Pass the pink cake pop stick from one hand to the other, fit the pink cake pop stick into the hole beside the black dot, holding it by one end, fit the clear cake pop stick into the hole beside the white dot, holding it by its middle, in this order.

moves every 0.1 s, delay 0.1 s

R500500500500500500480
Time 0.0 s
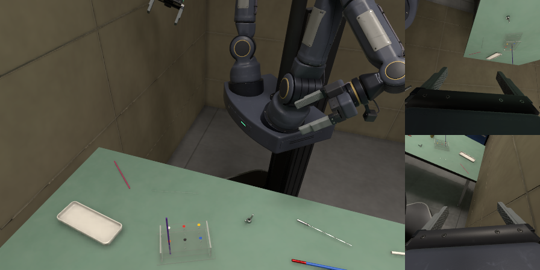C537 R457587565471559425408462505110e545533582 L565605407420558512485500401110e592530464

R499500495
R498500487500499499464
R496501476500498498500
R493502466500498497460
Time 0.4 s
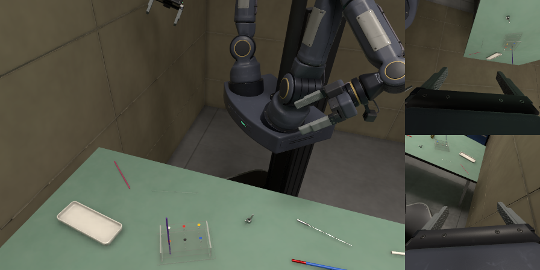C537 R457587561472560425407463504110e545534582 L564605407420558512485500401110e592530464

R490502457500498497460
R489502450501497497460
R488503447501497496500
R488502444500497496460
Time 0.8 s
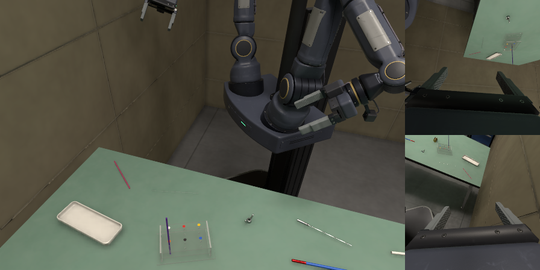C537 R453588546477561424406467501102e542534583 L564605407420558512485500401110e592530464

R488502444500497496460
R488502445500497496460
R487504444500496496463
R488504446500497497500
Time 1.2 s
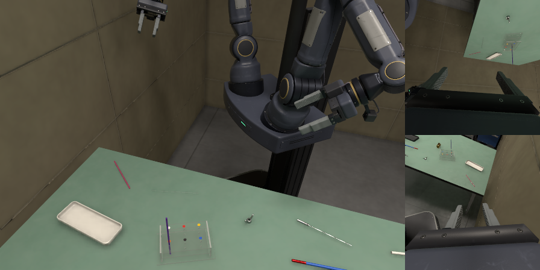C537 R447589519486563424404474496037e531535584 L564605407420558512485500401110e592530464

R489508447500497497500
R489513448500497496500
R489521452500497496500
R489528455500497497500
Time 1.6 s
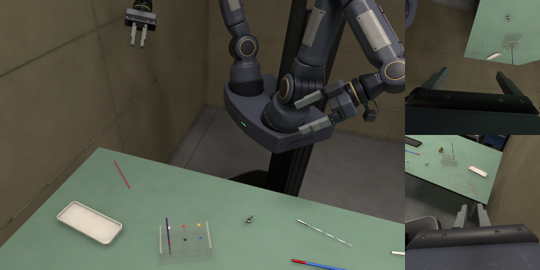C537 R442594497494564423403479490022e515538579 L564605407420558512485500401110e592530464

R490533458500498497500
R491537458500498497500
R491537460500498498500
R492539459500498498500
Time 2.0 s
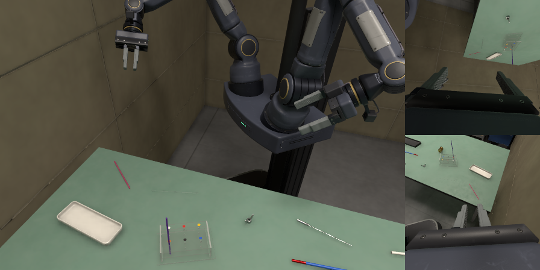C537 R438608479500564424402484487022e499545570 L564605407420559512485500401110e592530464

R491539460500498497500
R491539460500498497500
R491538460500498497500
R492538461500498498500
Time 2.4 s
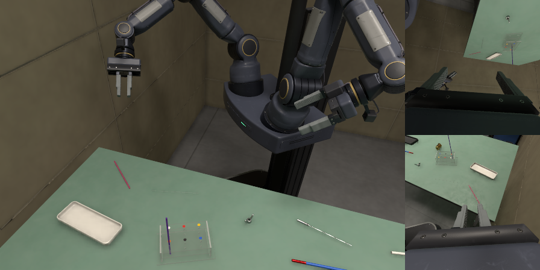C537 R434625461505565424402488483022e485555557 L564605407420559512485500401110e592530464

R491539460501497498500
R490539460501497497500
R492539460500498497500
R493538463500498497500
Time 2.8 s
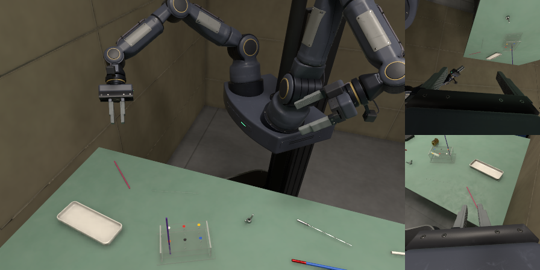C537 R430641444512565425402493479022e475570541 L564605407420559512485500401110e592530464

R495537467500498498500
R497538472500498498500
R501534478500498497500
R503529485500498497500
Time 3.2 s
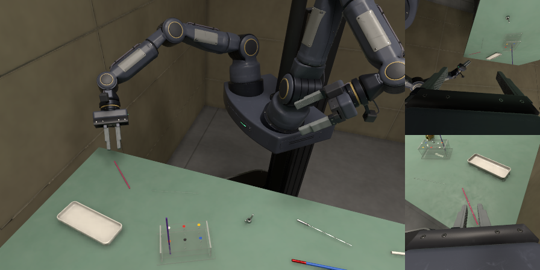C537 R428657430517565426403497475022e471589526 L564605407420559512485501401110e592530464

R504523490
R504517494499499499500
R503509497
R502504500 L501499501
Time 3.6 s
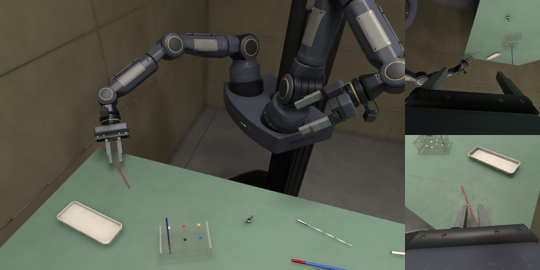C537 R429666426521564426404500473022e471600520 L564605407420558512485501401110e592530464

hold
hold
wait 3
R501498502
hold
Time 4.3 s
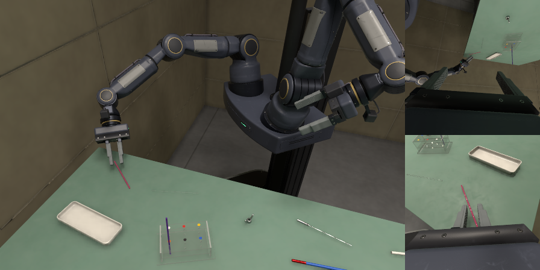C537 R429667426520564426404500473022e470601520 L564605407420558513485501401110e592530464

hold
hold
R501500500
R502502500
R503504499500499500500
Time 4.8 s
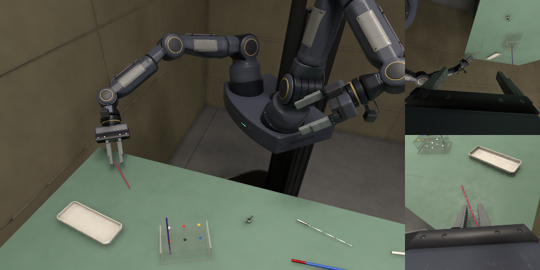C537 R430667426520564426404500473022e470601520 L564605407420558513485501401110e592530464

R503504499
R502504499
R502504499
R503505499500499500500
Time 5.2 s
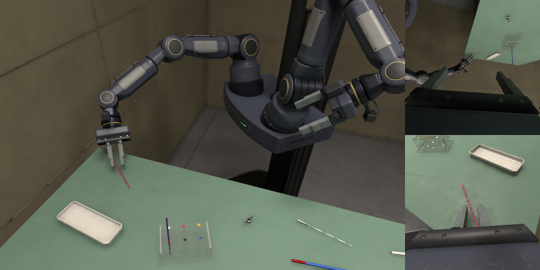C537 R430668425521564426404500473022e471602519 L564605407420558513485501401110e592530464

R503504499
R502504500
R501503500
R501502501
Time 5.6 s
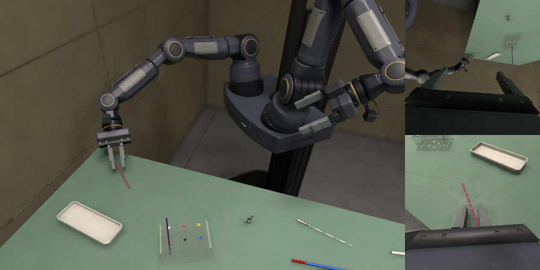C537 R431671424522564426404500472022e471604518 L564605407420558513485501401110e592530464

R501502501
R500502501
R500502501
R500502501
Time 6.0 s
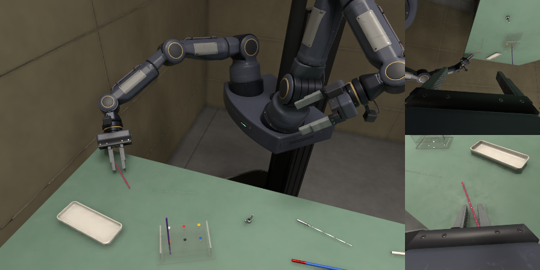C537 R431672424522564426404500472022e471605518 L564605407420558513485501401110e592530464

R501499501
hold
hold
hold
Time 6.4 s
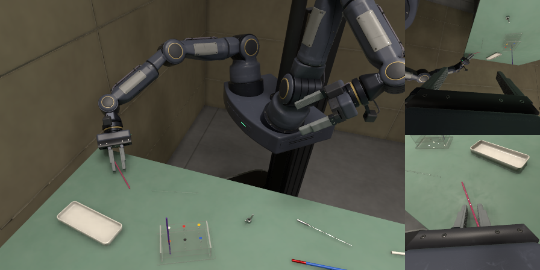C537 R431672424522564426404500472022e471606518 L564605407420558513485501401110e592530464

hold
hold
R500499501500500500478
hold
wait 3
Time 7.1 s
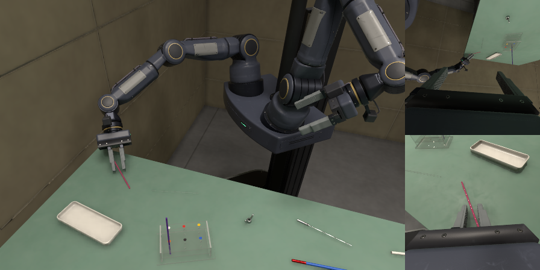C537 R431672424522564426404500472022e471606518 L564605407420558513485501401110e592530464

hold
hold
hold
hold
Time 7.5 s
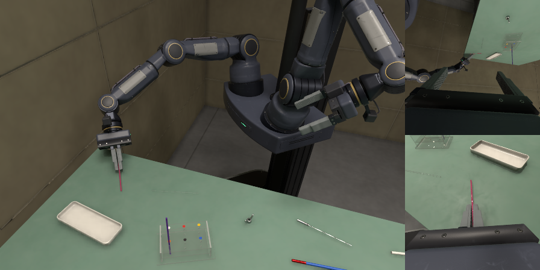C537 R431672424522564426404500472003e471606518 L564605407420558513485501401110e592530464

hold
R501498501 L494501502498502501465
R501495501 L486504503496504501460
R501488501 L477506504495507502460
R502482501 L471508505493509503460
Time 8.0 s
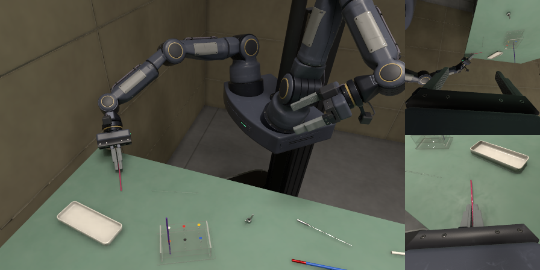C537 R431671424522564426404500472003e471605518 L560606407420558514481497402098e592530464

R506475502500499501500 L463511506491511504460
R510470503499498502500 L457513507489513504460
R518466505498496503500 L453513507488514505460
R526466506497494505500 L452513506488514505500
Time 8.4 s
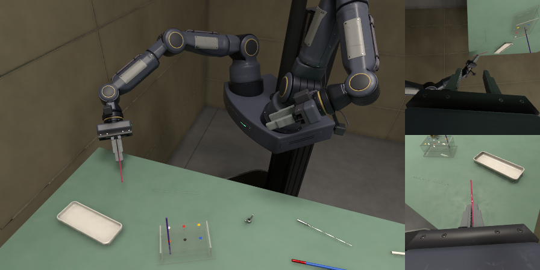C537 R434661425522564426405498470003e471596520 L544611409420556520465483408040e595531461

R534466508496492506500 L451514507488515505500
R540468509495491507500 L452515507487515505500
R544471510495490508500 L452514507487514505500
R546473511495489508500 L452514506488514505500
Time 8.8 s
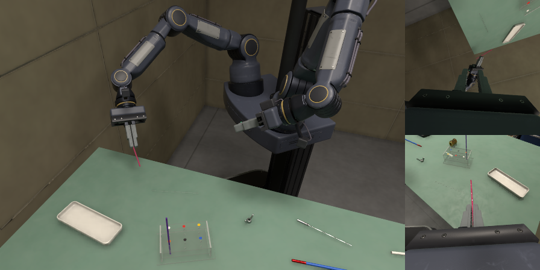C537 R448647428524562425409487460003e474579529 L523617412421555528448465422022e597532449

R546473511495489508500 L452514506488514505500
R544475510495490508500 L455513505488513505500
R540477509495491507500 L460511506490512504500
R534480508496492506500 L466510505491510503500
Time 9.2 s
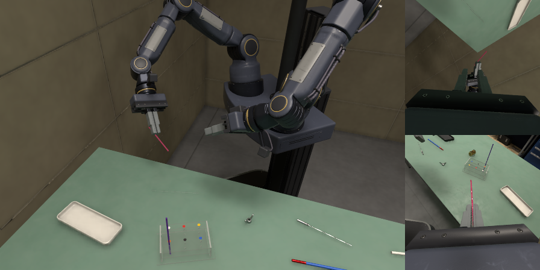C537 R467637431527559424418473449003e478566539 L504623414424555535437450440022e592536433

R526484506497494504500 L474507503493507503500
R518489504498496503500 L483505502495505502500
R510494503 L491502502497503501500
hold
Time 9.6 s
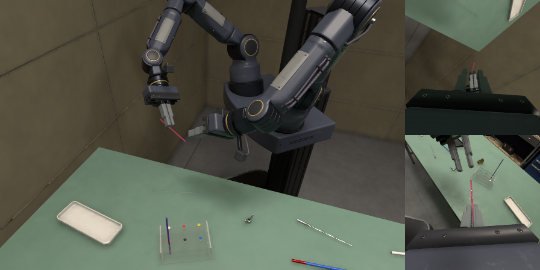C537 R476631433530558424424466444003e481561543 L494627415426555538433443452022e587540424

hold
hold
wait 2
L502499501
L502499502
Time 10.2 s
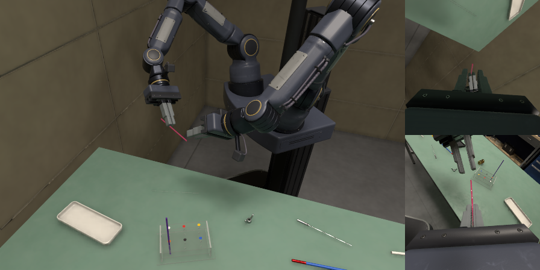C537 R477631433530558424424466444003e482560544 L493627415426556538433443452022e586540423

hold
hold
hold
L498501502500500500497
L494504504500500501495
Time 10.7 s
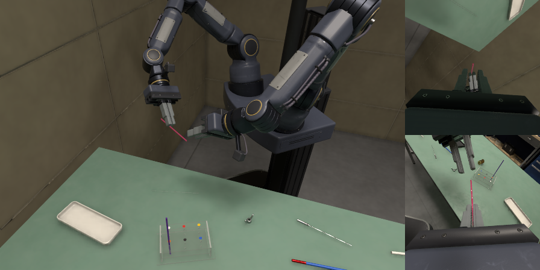C537 R477631433530558424424466444003e482560544 L494627416426556538433443452022e586540423

L490507507
L487509508
L485510509
L486510508e492510485
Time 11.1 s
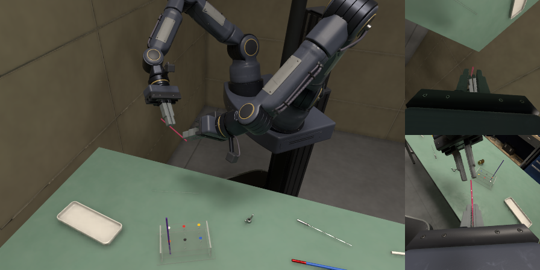C537 R477631433530558424424466444003e482560544 L489630418425555538434443452017e584542420

L489508507501500500500e493509487
L493506505
hold
L499500502
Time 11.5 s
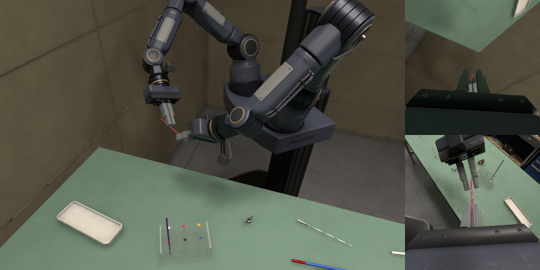C537 R477631433530558424424466444003e482560544 L484634420426555538433443452017e581545415

hold
R501499501 L500499501500500500483
hold
hold
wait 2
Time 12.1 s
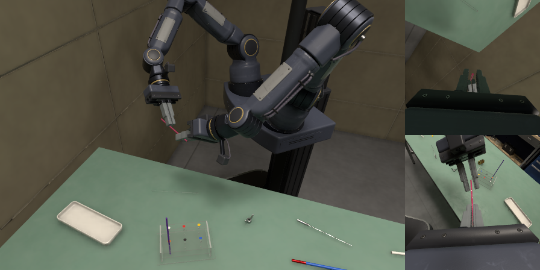C537 R477631433530558424424466444003e482560544 L484633420426555538433443452013e580546415

hold
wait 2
R501499501500500500519
hold
hold
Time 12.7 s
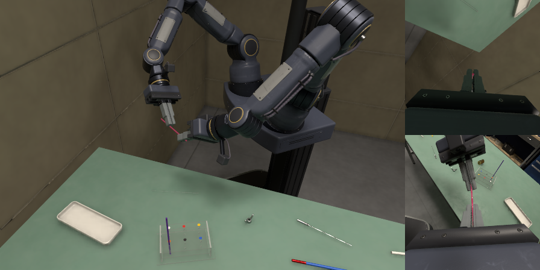C537 R477631433530558424424466444003e482560544 L484634420426555539433443452003e580546415

hold
hold
hold
hold
hold
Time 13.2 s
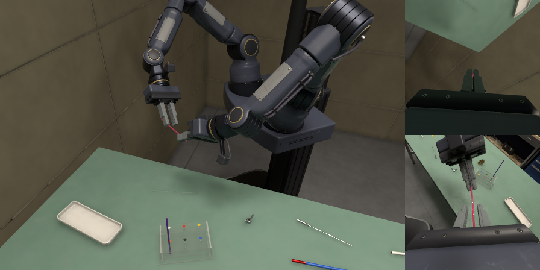C537 R477631433530558424424466444022e482560544 L484633420426555538433443452003e580546415

R499496506500500500505
R497493512499499500508 L501499501499500500500
R495489518 L502499498496501499500
R494488523500500500510 L502498493493502498500
R494487529 L502496488490504497500
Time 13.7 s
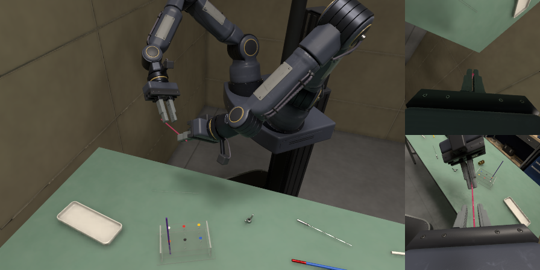C537 R475629437530558424425466444029e482559547 L484634420426556538433442453003e580545415

R493488535500500500503 L503495483486505496500
R494491538 L504495479483506495500
R495493541 L504495475480507494500
R497496542 L504494474479508494500
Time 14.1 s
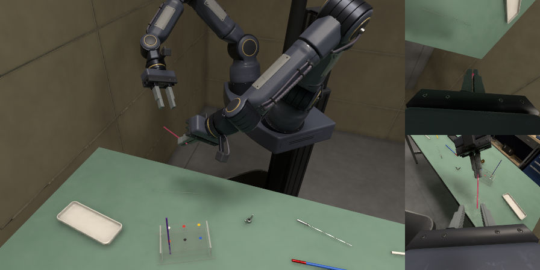C537 R472624451530558424424466444035e486554558 L485632413432566531427439469003e580543419

R497498543500500500504 L504493473478508494500
R498499541e511495528 L504493472478508494500
R498498540e511496526 L504493471478508493500
R498498535 L505494471478508493500
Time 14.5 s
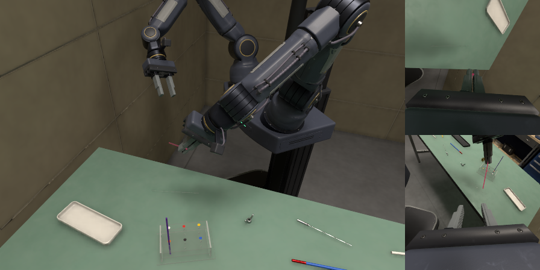C537 R471623468530558424424466445039e491551571 L487630401441579516420441498003e580541423

R499498530 L505494470478508493500
R499499523 L504494468478508494500
R500500518 L504494467478508494500
R500499509 L504495467478508494500
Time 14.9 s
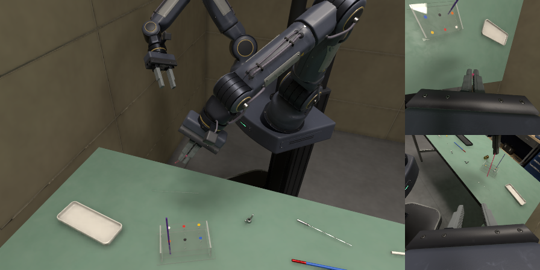C537 R470623481530558424424466444039e496549578 L488627388450586496416452525003e578540424

R501499503 L505494466477508493500
L504494465477508493500
L504495466479507494500
L504497467480507495500
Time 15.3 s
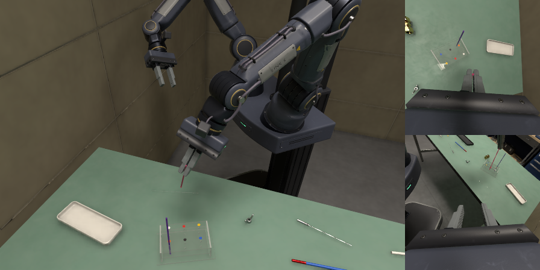C537 R470623483530558424424466444039e496549579 L490625374456586474416472547003e576540425

L504500468482506495500
L504503471486505496500
L503505473489504497500
L503507477492503498500
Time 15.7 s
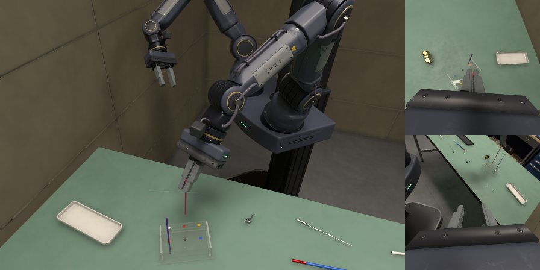C537 R470623483530558424424466444039e496549579 L491626360459580457420491559003e572541424

L503508481494502498500
L503507487496501499500
L502504491497501499500
L501502496
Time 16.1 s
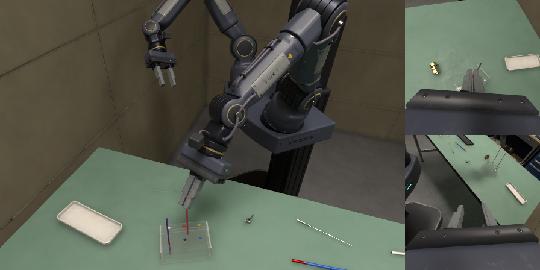C537 R470623483530558424424466444039e496549579 L492629352460577451422499562003e568543422

hold
hold
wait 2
L501499500
L500500499
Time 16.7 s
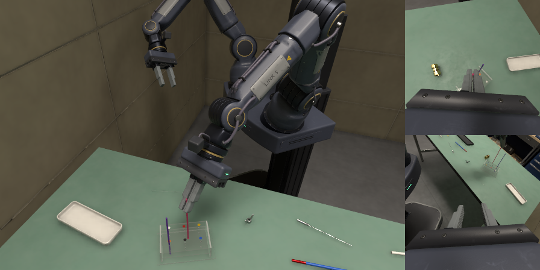C537 R470623483530558424424466444039e496549579 L492630351460577450422500563003e567543421

L498501498
L497502498
L498502498
L499502499
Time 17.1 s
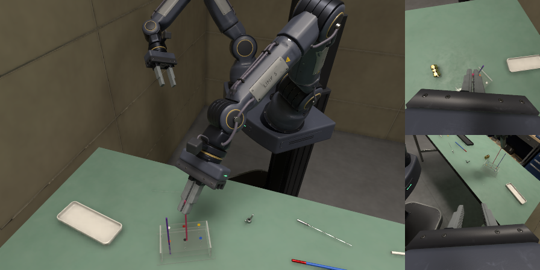C537 R470623483530558424424466444039e496549579 L491630350460577450422500563003e566544421

L499502499
L500502500
L501502500
L501502501
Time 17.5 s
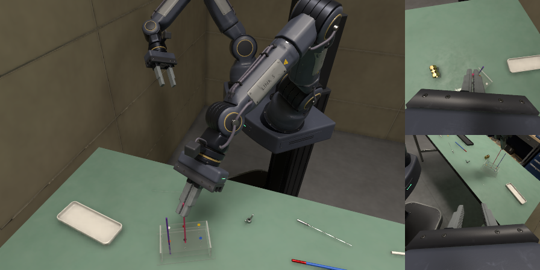C537 R470623483530558424424466444039e496549579 L490632349460577450422500563003e565544420

hold
L501501501
L501502501
L501504500
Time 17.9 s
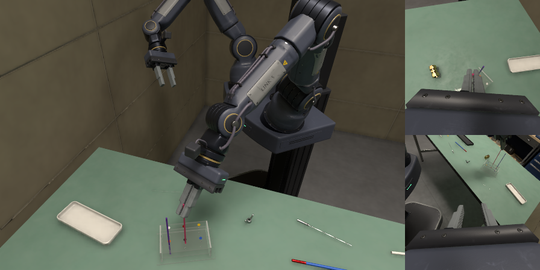C537 R470623483530558424424466444039e496549579 L490632349460577450422500563003e565545420

L501507500
L501499500
hold
hold
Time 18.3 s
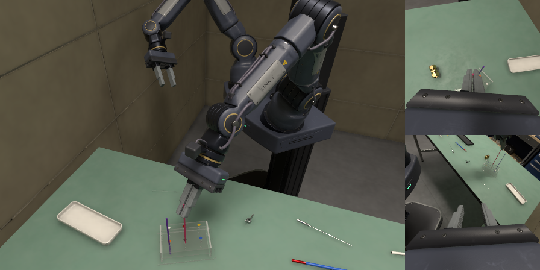C537 R470623483530558424424466444039e496549579 L490632349460577450422500563003e565545420

hold
L501499501
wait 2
L501498501
hold
L500498501
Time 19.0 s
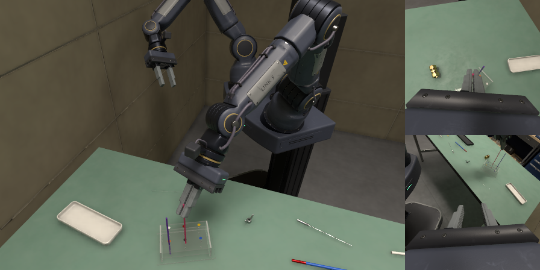C537 R470623483530558424424466444039e496549579 L490632349460577450422500563003e565545420

hold
L500500500
L501501500
L501502500
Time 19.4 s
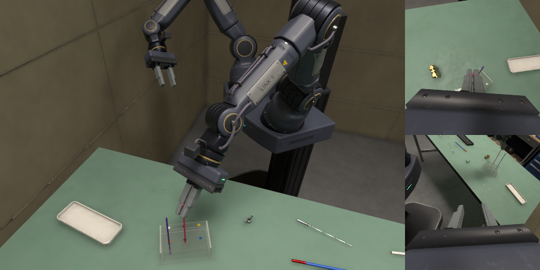C537 R470623483530558424424466444039e496549579 L490632349460577450422500563003e565545420

L501502501
L501504501
L501504501
L501505501
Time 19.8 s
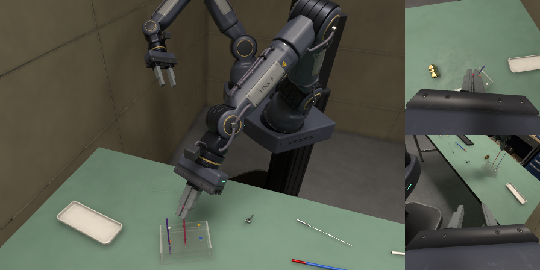C537 R470623483530558424424466444039e496549579 L490634349460577450422500563003e564545420

L501505501
L501505501
L500504501
L500504501
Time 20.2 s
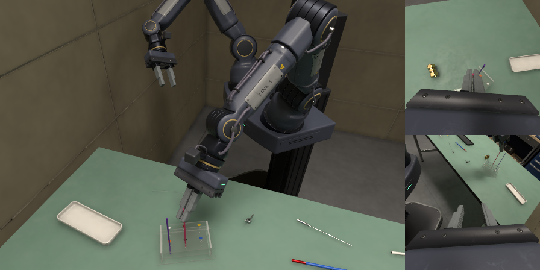C537 R470623483530558424424466444039e496549579 L490636349460577450422500563003e563546419

L501504501
L501505501
L501505500
L501505500
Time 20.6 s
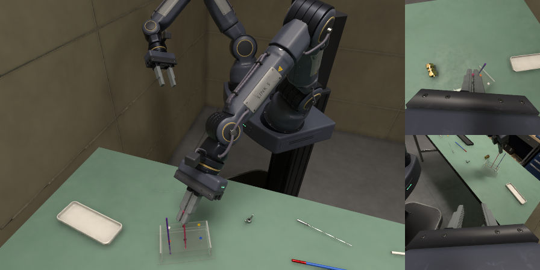C537 R470623483530558424424466444039e496549579 L490638349460577450422500563003e562546419

L501504501
L501504501
L501505501
L501505500
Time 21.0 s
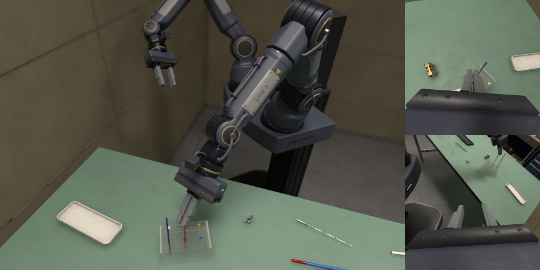C537 R470623483530558424424466444039e496549579 L490640349460577450422500563003e560547419

L501504500
L501503501
L501502501
L500502501
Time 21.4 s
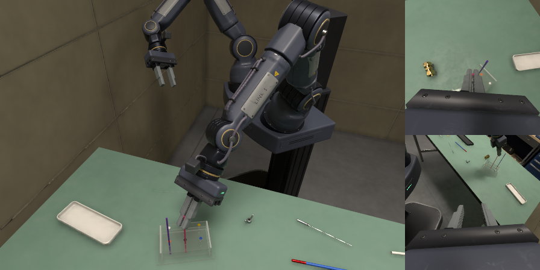C537 R470623483530558424424466444039e496549579 L490643349460577450422500563003e559547418

L500502501
L501504501
L501499501
hold
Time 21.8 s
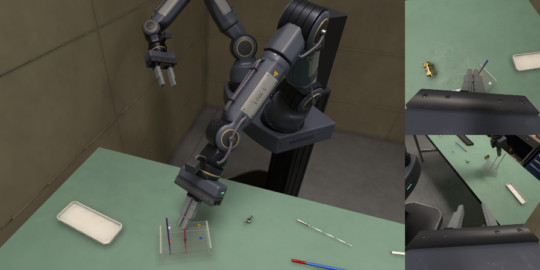C537 R470623483530558424424466444039e496549579 L490643349460577450422501563003e558548418

hold
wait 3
L500499501500500500515
hold
hold
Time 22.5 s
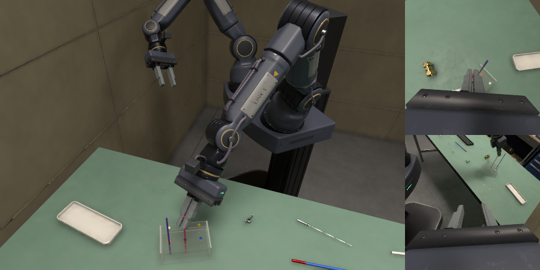C537 R470623483530558424424466444039e496549579 L490643349460577450422501563003e559547418

hold
L501499500
hold
hold
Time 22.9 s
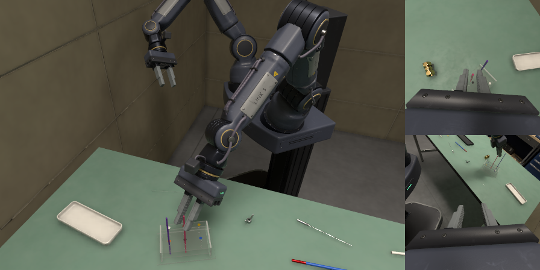C537 R470623483530558424424466444039e496549579 L490643349460577450422501563018e559548418

L501499501
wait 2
L503495503
L505491506501499501500
L507489511502498502500
L507489514504496502500
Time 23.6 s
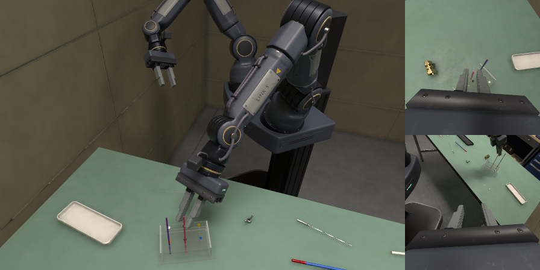C537 R470623483530558424424466444039e496549579 L491641350460577450422499562018e560546419

L506491518508492503500
L505495521512488505500
L502501524516484508500
L500505525519481509500
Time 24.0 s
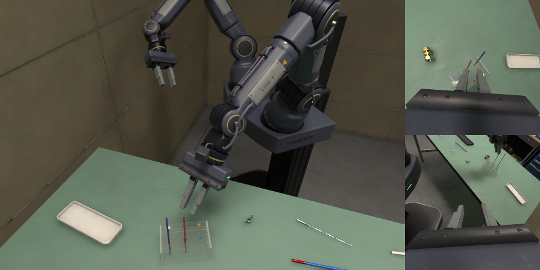C537 R470623483530558424424466444039e496549579 L493638358461581455415487550018e565543422

L498509526522479510500
L497510527523478510500
L497511527524477511500
L496511527524478511500
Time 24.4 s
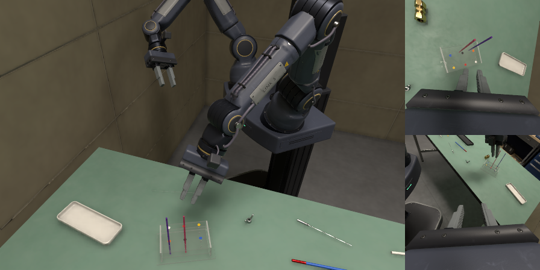C537 R470623483530558424424466444039e496549579 L492641367461587468408466520018e566543422

L496511527524478511500
L496510527523478510503
L496509526523478510500
L496509527524477511500
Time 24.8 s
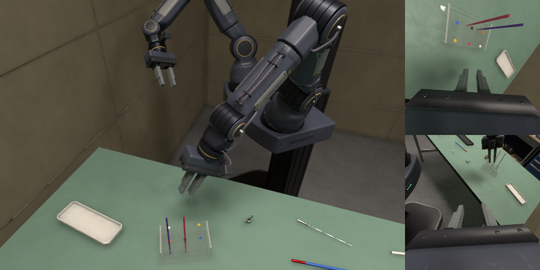C537 R470623483530558424424466444039e496549579 L490646378455588484415453476018e567544420

L496509526523478511500
L495509526523478510500
L495508525523478510500
L495508525523478511500
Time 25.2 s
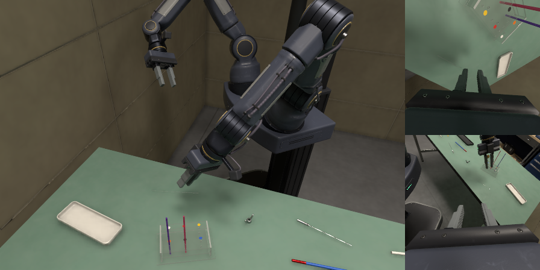C537 R470623483530558424424466444039e496549579 L488651390444583499440459431021e570546416

L495510523522478511500
L493513521521479510500
L491517517520481509500
L490519513518483508500
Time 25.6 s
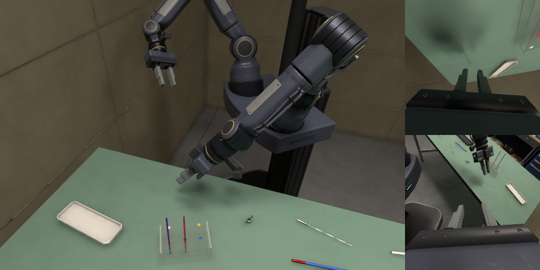C537 R470623483530558424424466444039e496549579 L485656400432573504471478407021e576553406

L490519508515486507500
L491518504512488506500
L492515502508492505500
L494511501505495504500
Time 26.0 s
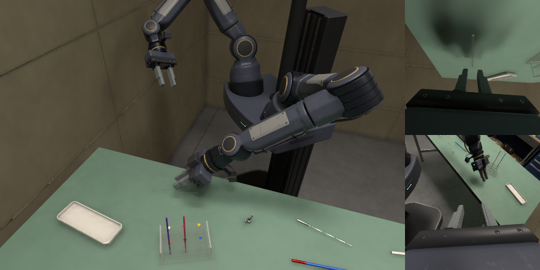C537 R470623483530558424424466444039e496549579 L481664402425566504491497400021e585575389

L497506501503497502500
hold
hold
hold
hold
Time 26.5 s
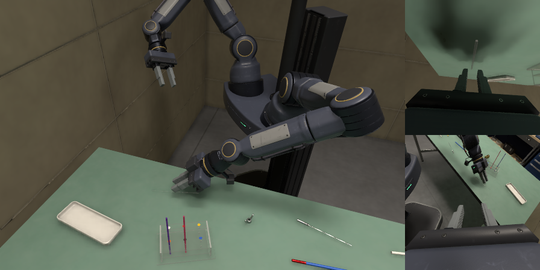C537 R470623483530558424424466444039e496549579 L479667402423564504495500400021e588585385

L501500501
L500502501
L499504501
L498504501
L498504502
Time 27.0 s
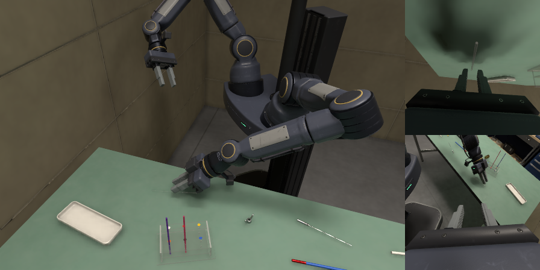C537 R470623483530558424424466444039e496549579 L479668402423564504495500400021e587586384

L498504502
L499504501
L499504501
L499504501
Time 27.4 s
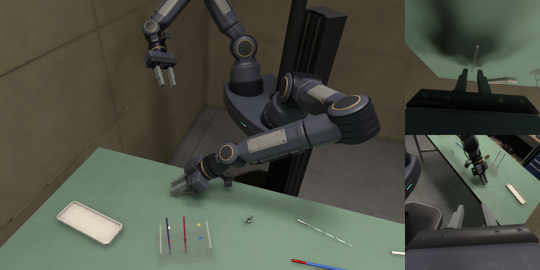C537 R470623483530558424424466444039e496549579 L478670402423564504495500400021e587589383

L499504501
L500503500
L501502500
L501502501
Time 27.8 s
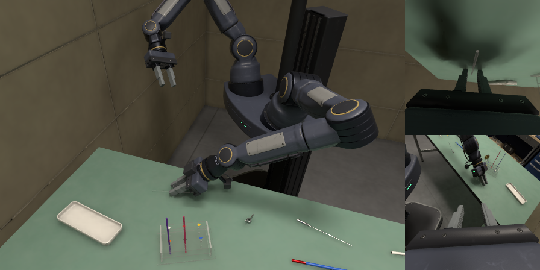C537 R470623483530558424424466444039e496549579 L478672402423564504495500400021e586592383

L501502501
L500502501
L501499501
hold
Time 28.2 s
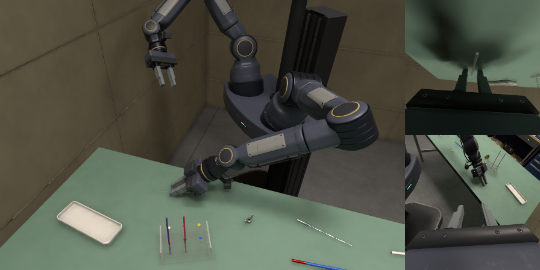C537 R470623483530558424424466444039e496549579 L478672403423564504495500400021e587593382

L500499501
hold
hold
hold
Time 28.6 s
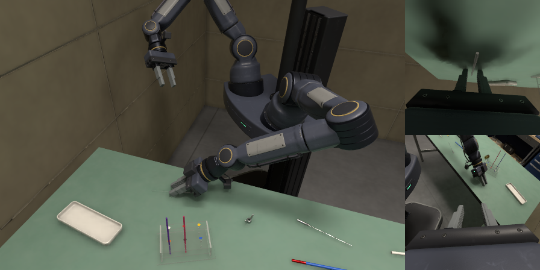C537 R470623483530558424424466444039e496549579 L478672403423564504495500400021e586592382

L501499500500500500479
hold
hold
hold
hold
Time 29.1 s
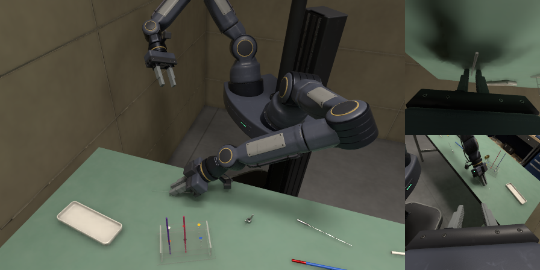C537 R470623483530558424424466444039e496549579 L478672402423564504495500400007e586592383

hold
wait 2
L501497501
L501494501
L501488501498501500500
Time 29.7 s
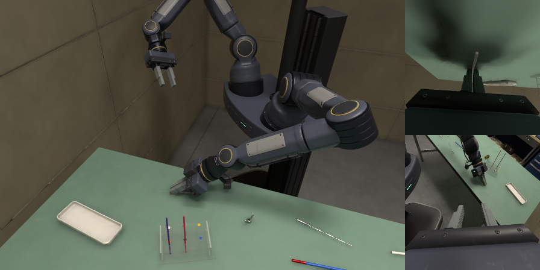C537 R470623483530558424424466444039e496549579 L478672402423564504495500400003e586592383

L501483501497503499500
L501477501494507497500
L501472500490511496500
L501469497485514494500
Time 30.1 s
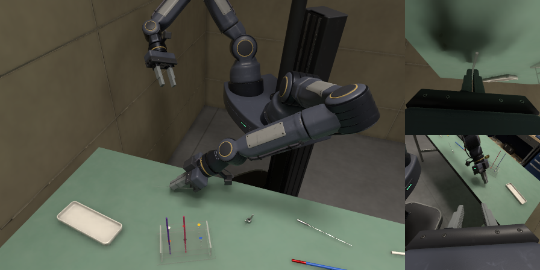C537 R470623483530558424424466444039e496549579 L478666402425566505490496401003e583580387

L502469494482517493500
L502471490479520492500
L504478487477522491500
L505483484476523490500
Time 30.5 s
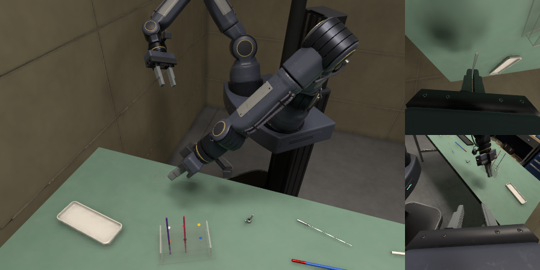C537 R470623483530558424424466444039e496549579 L478653400432573505465474410003e570553408

L505486483476523490500
L504487483476523490500e491490517
L504487483476523491500e494493514
L504487482475523491500e494494513
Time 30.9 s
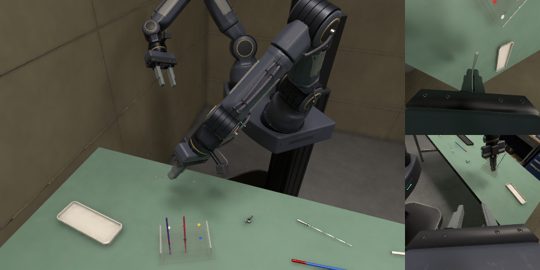C537 R470623483530558424424466444039e496549579 L479648394442582500438456435003e564545419

L503489483475523491500
L502490483476523491500
L502492483476524490500
L503493482476524490500
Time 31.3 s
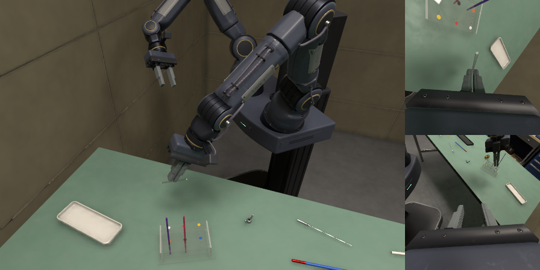C537 R470623483530558424424466444039e496549579 L481642386452587486415450483003e562543424

L503494482476523491500
L502495483476522491500
L501495483476523491500
L501496482477522491500
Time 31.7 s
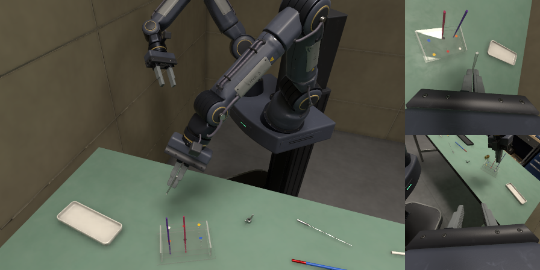C537 R470623483530558424424466444039e496549579 L481640378457586471411465528003e560542427

L502498480480519493500
L502502480483516494500
L502505479486513495500
L501507480490509496500
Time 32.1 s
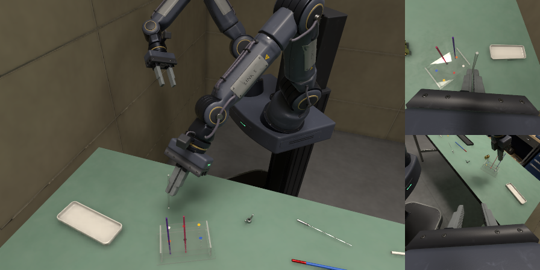C537 R470623483530558424424466444039e496549579 L481639371456581460420485558003e557542428

L501508482494506498500
L501507486496504499500
L502505490497503499500
L501502496
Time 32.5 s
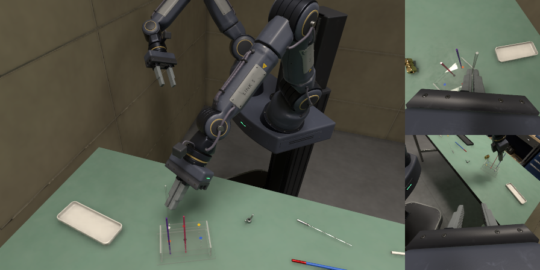C537 R470623483530558424424466444039e496549579 L481643363455577455427498569003e554545425

hold
hold
hold
L500501500
L500502499
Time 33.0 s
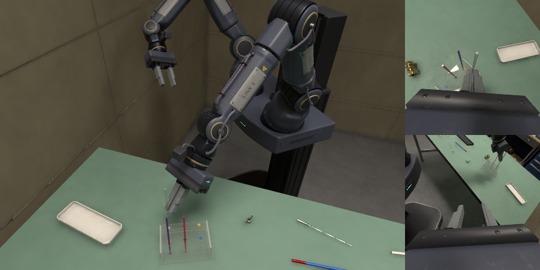C537 R470623483530558424424466444039e496549579 L482644361455577455429499570003e554546424

L500503499
L500503499
L500502500
L500502501
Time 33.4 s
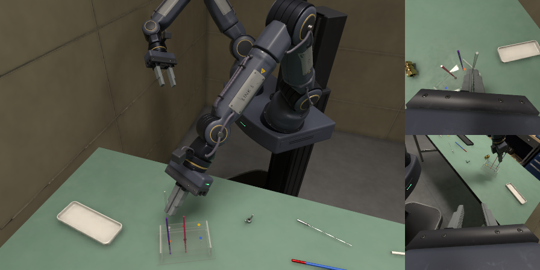C537 R470623483530558424424466444039e496549579 L481645360455577455429499570003e553547423

L501502501
L501502501
L501501501
L501502501
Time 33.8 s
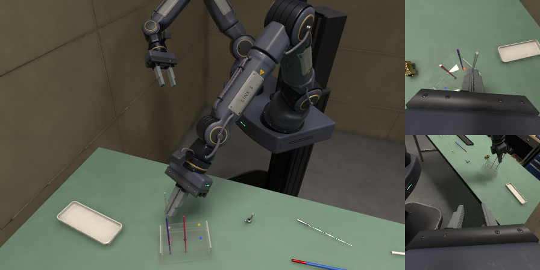C537 R470623483530558424424466444039e496549579 L481646360455577455429499570003e552547423

L501503501
L501504500
L501504500
L501504500
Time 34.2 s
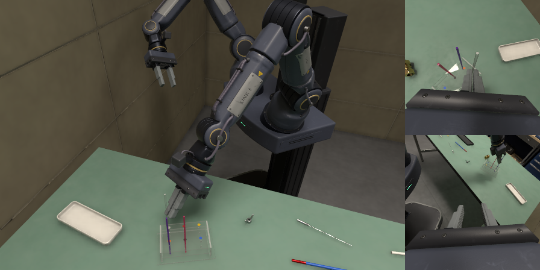C537 R470623483530558424424466444039e496549579 L481648360455577455429499570003e551548423

L501504501
L501505501
L501505501
L501505500
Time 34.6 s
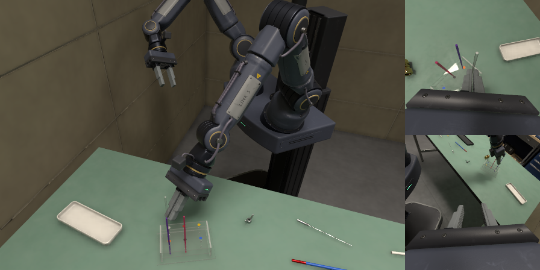C537 R470623483530558424424466444039e496549579 L481650360455577455429499570003e549549423

L500504500
L501504500
L501504501
L501505501
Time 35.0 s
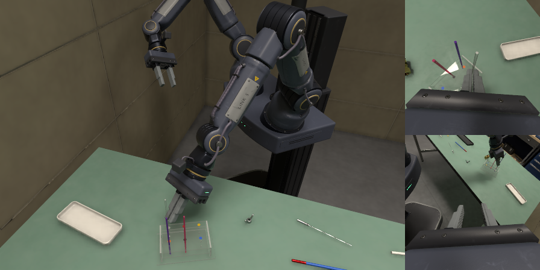C537 R470623483530558424424466444039e496549579 L481652360455577455429499570003e548550423

L501505501
L501505501
L500504501
L500504501
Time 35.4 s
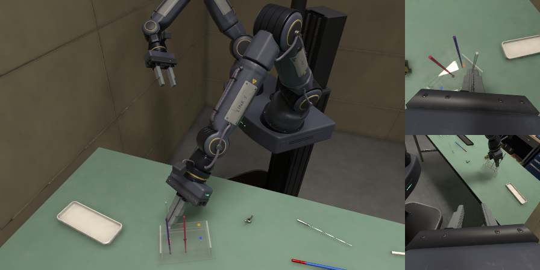C537 R470623483530558424424466444039e496549579 L481655360455577455429499570003e546551423

L501504500
L501503500
L501502500
L501502501
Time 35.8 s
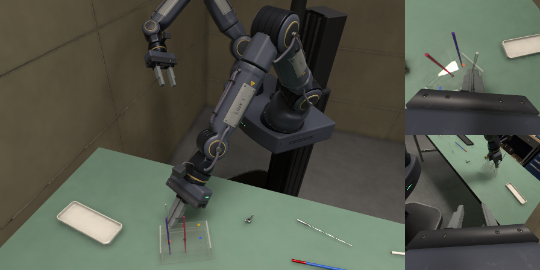C537 R470623483530558424424466444039e497549579 L481657360455577455429499570003e544552422

L501503501
L501499501
hold
hold
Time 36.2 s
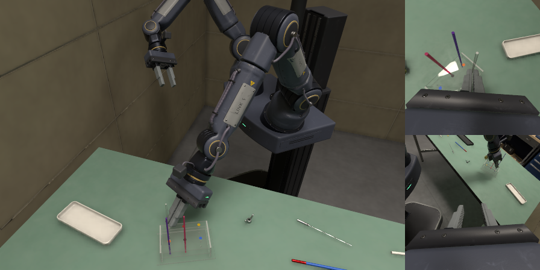C537 R470623483530558424424466444039e496549579 L481657360455577454429499570003e544552423

hold
hold
hold
L501499500500500500515
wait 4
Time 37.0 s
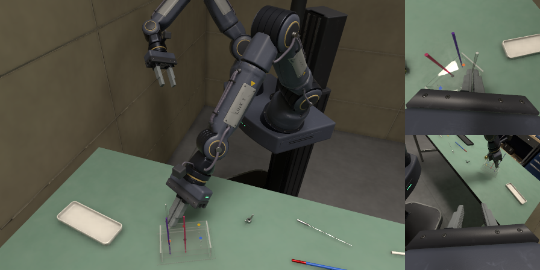C537 R470623483530558424424466444039e497549579 L481657360455577455429499570008e544552422

hold
L502497502
L504494504
L508488508500500500504
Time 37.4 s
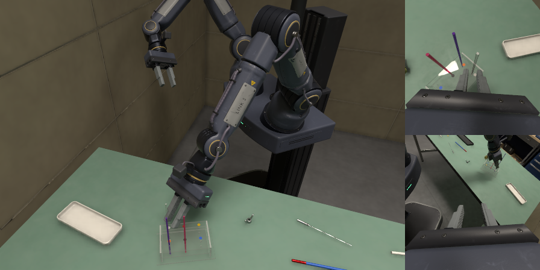C537 R470623483530558424424466444039e497549579 L481656360455577455429499570018e545552423

L511483512
L515477516500500501520
L520473520
L524470524500500500519
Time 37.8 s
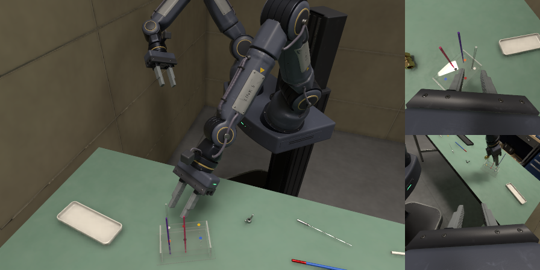C537 R470623483530558424424466444039e496549579 L487648366454577455429499570042e550546427

L526468527
L526468527
L524472524
L520478519
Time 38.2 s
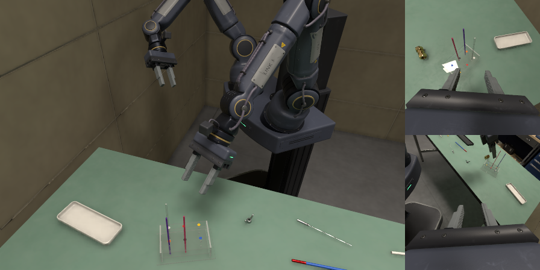C537 R470623483530558424424466444039e496549579 L497636376454577455429499570055e564536437

L515483515
L510489509
hold
L502498501
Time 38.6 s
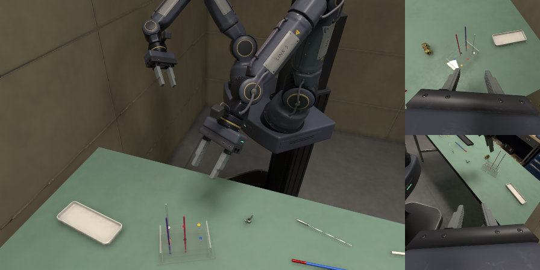C537 R470623483530558424424466444039e496549579 L502630381454577455429499570055e576533442

hold
hold
hold
hold
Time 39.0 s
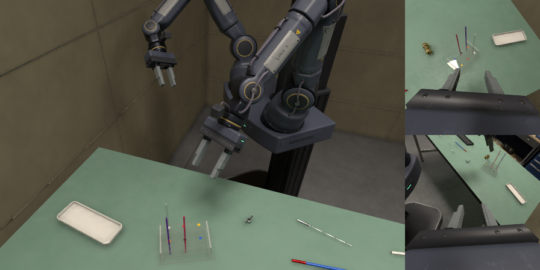C537 R470623483530558424424466444039e496549579 L502630381455577455429499570055e576533443

hold
hold
hold
hold
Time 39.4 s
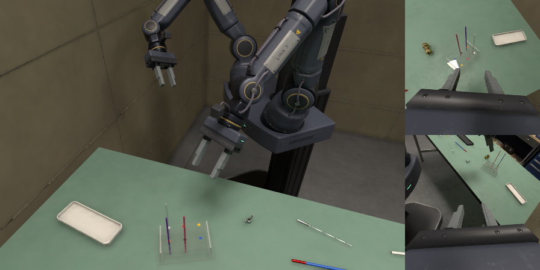C537 R470623483530558424424466444039e496549579 L502630381455577455429499570055e576533443

done
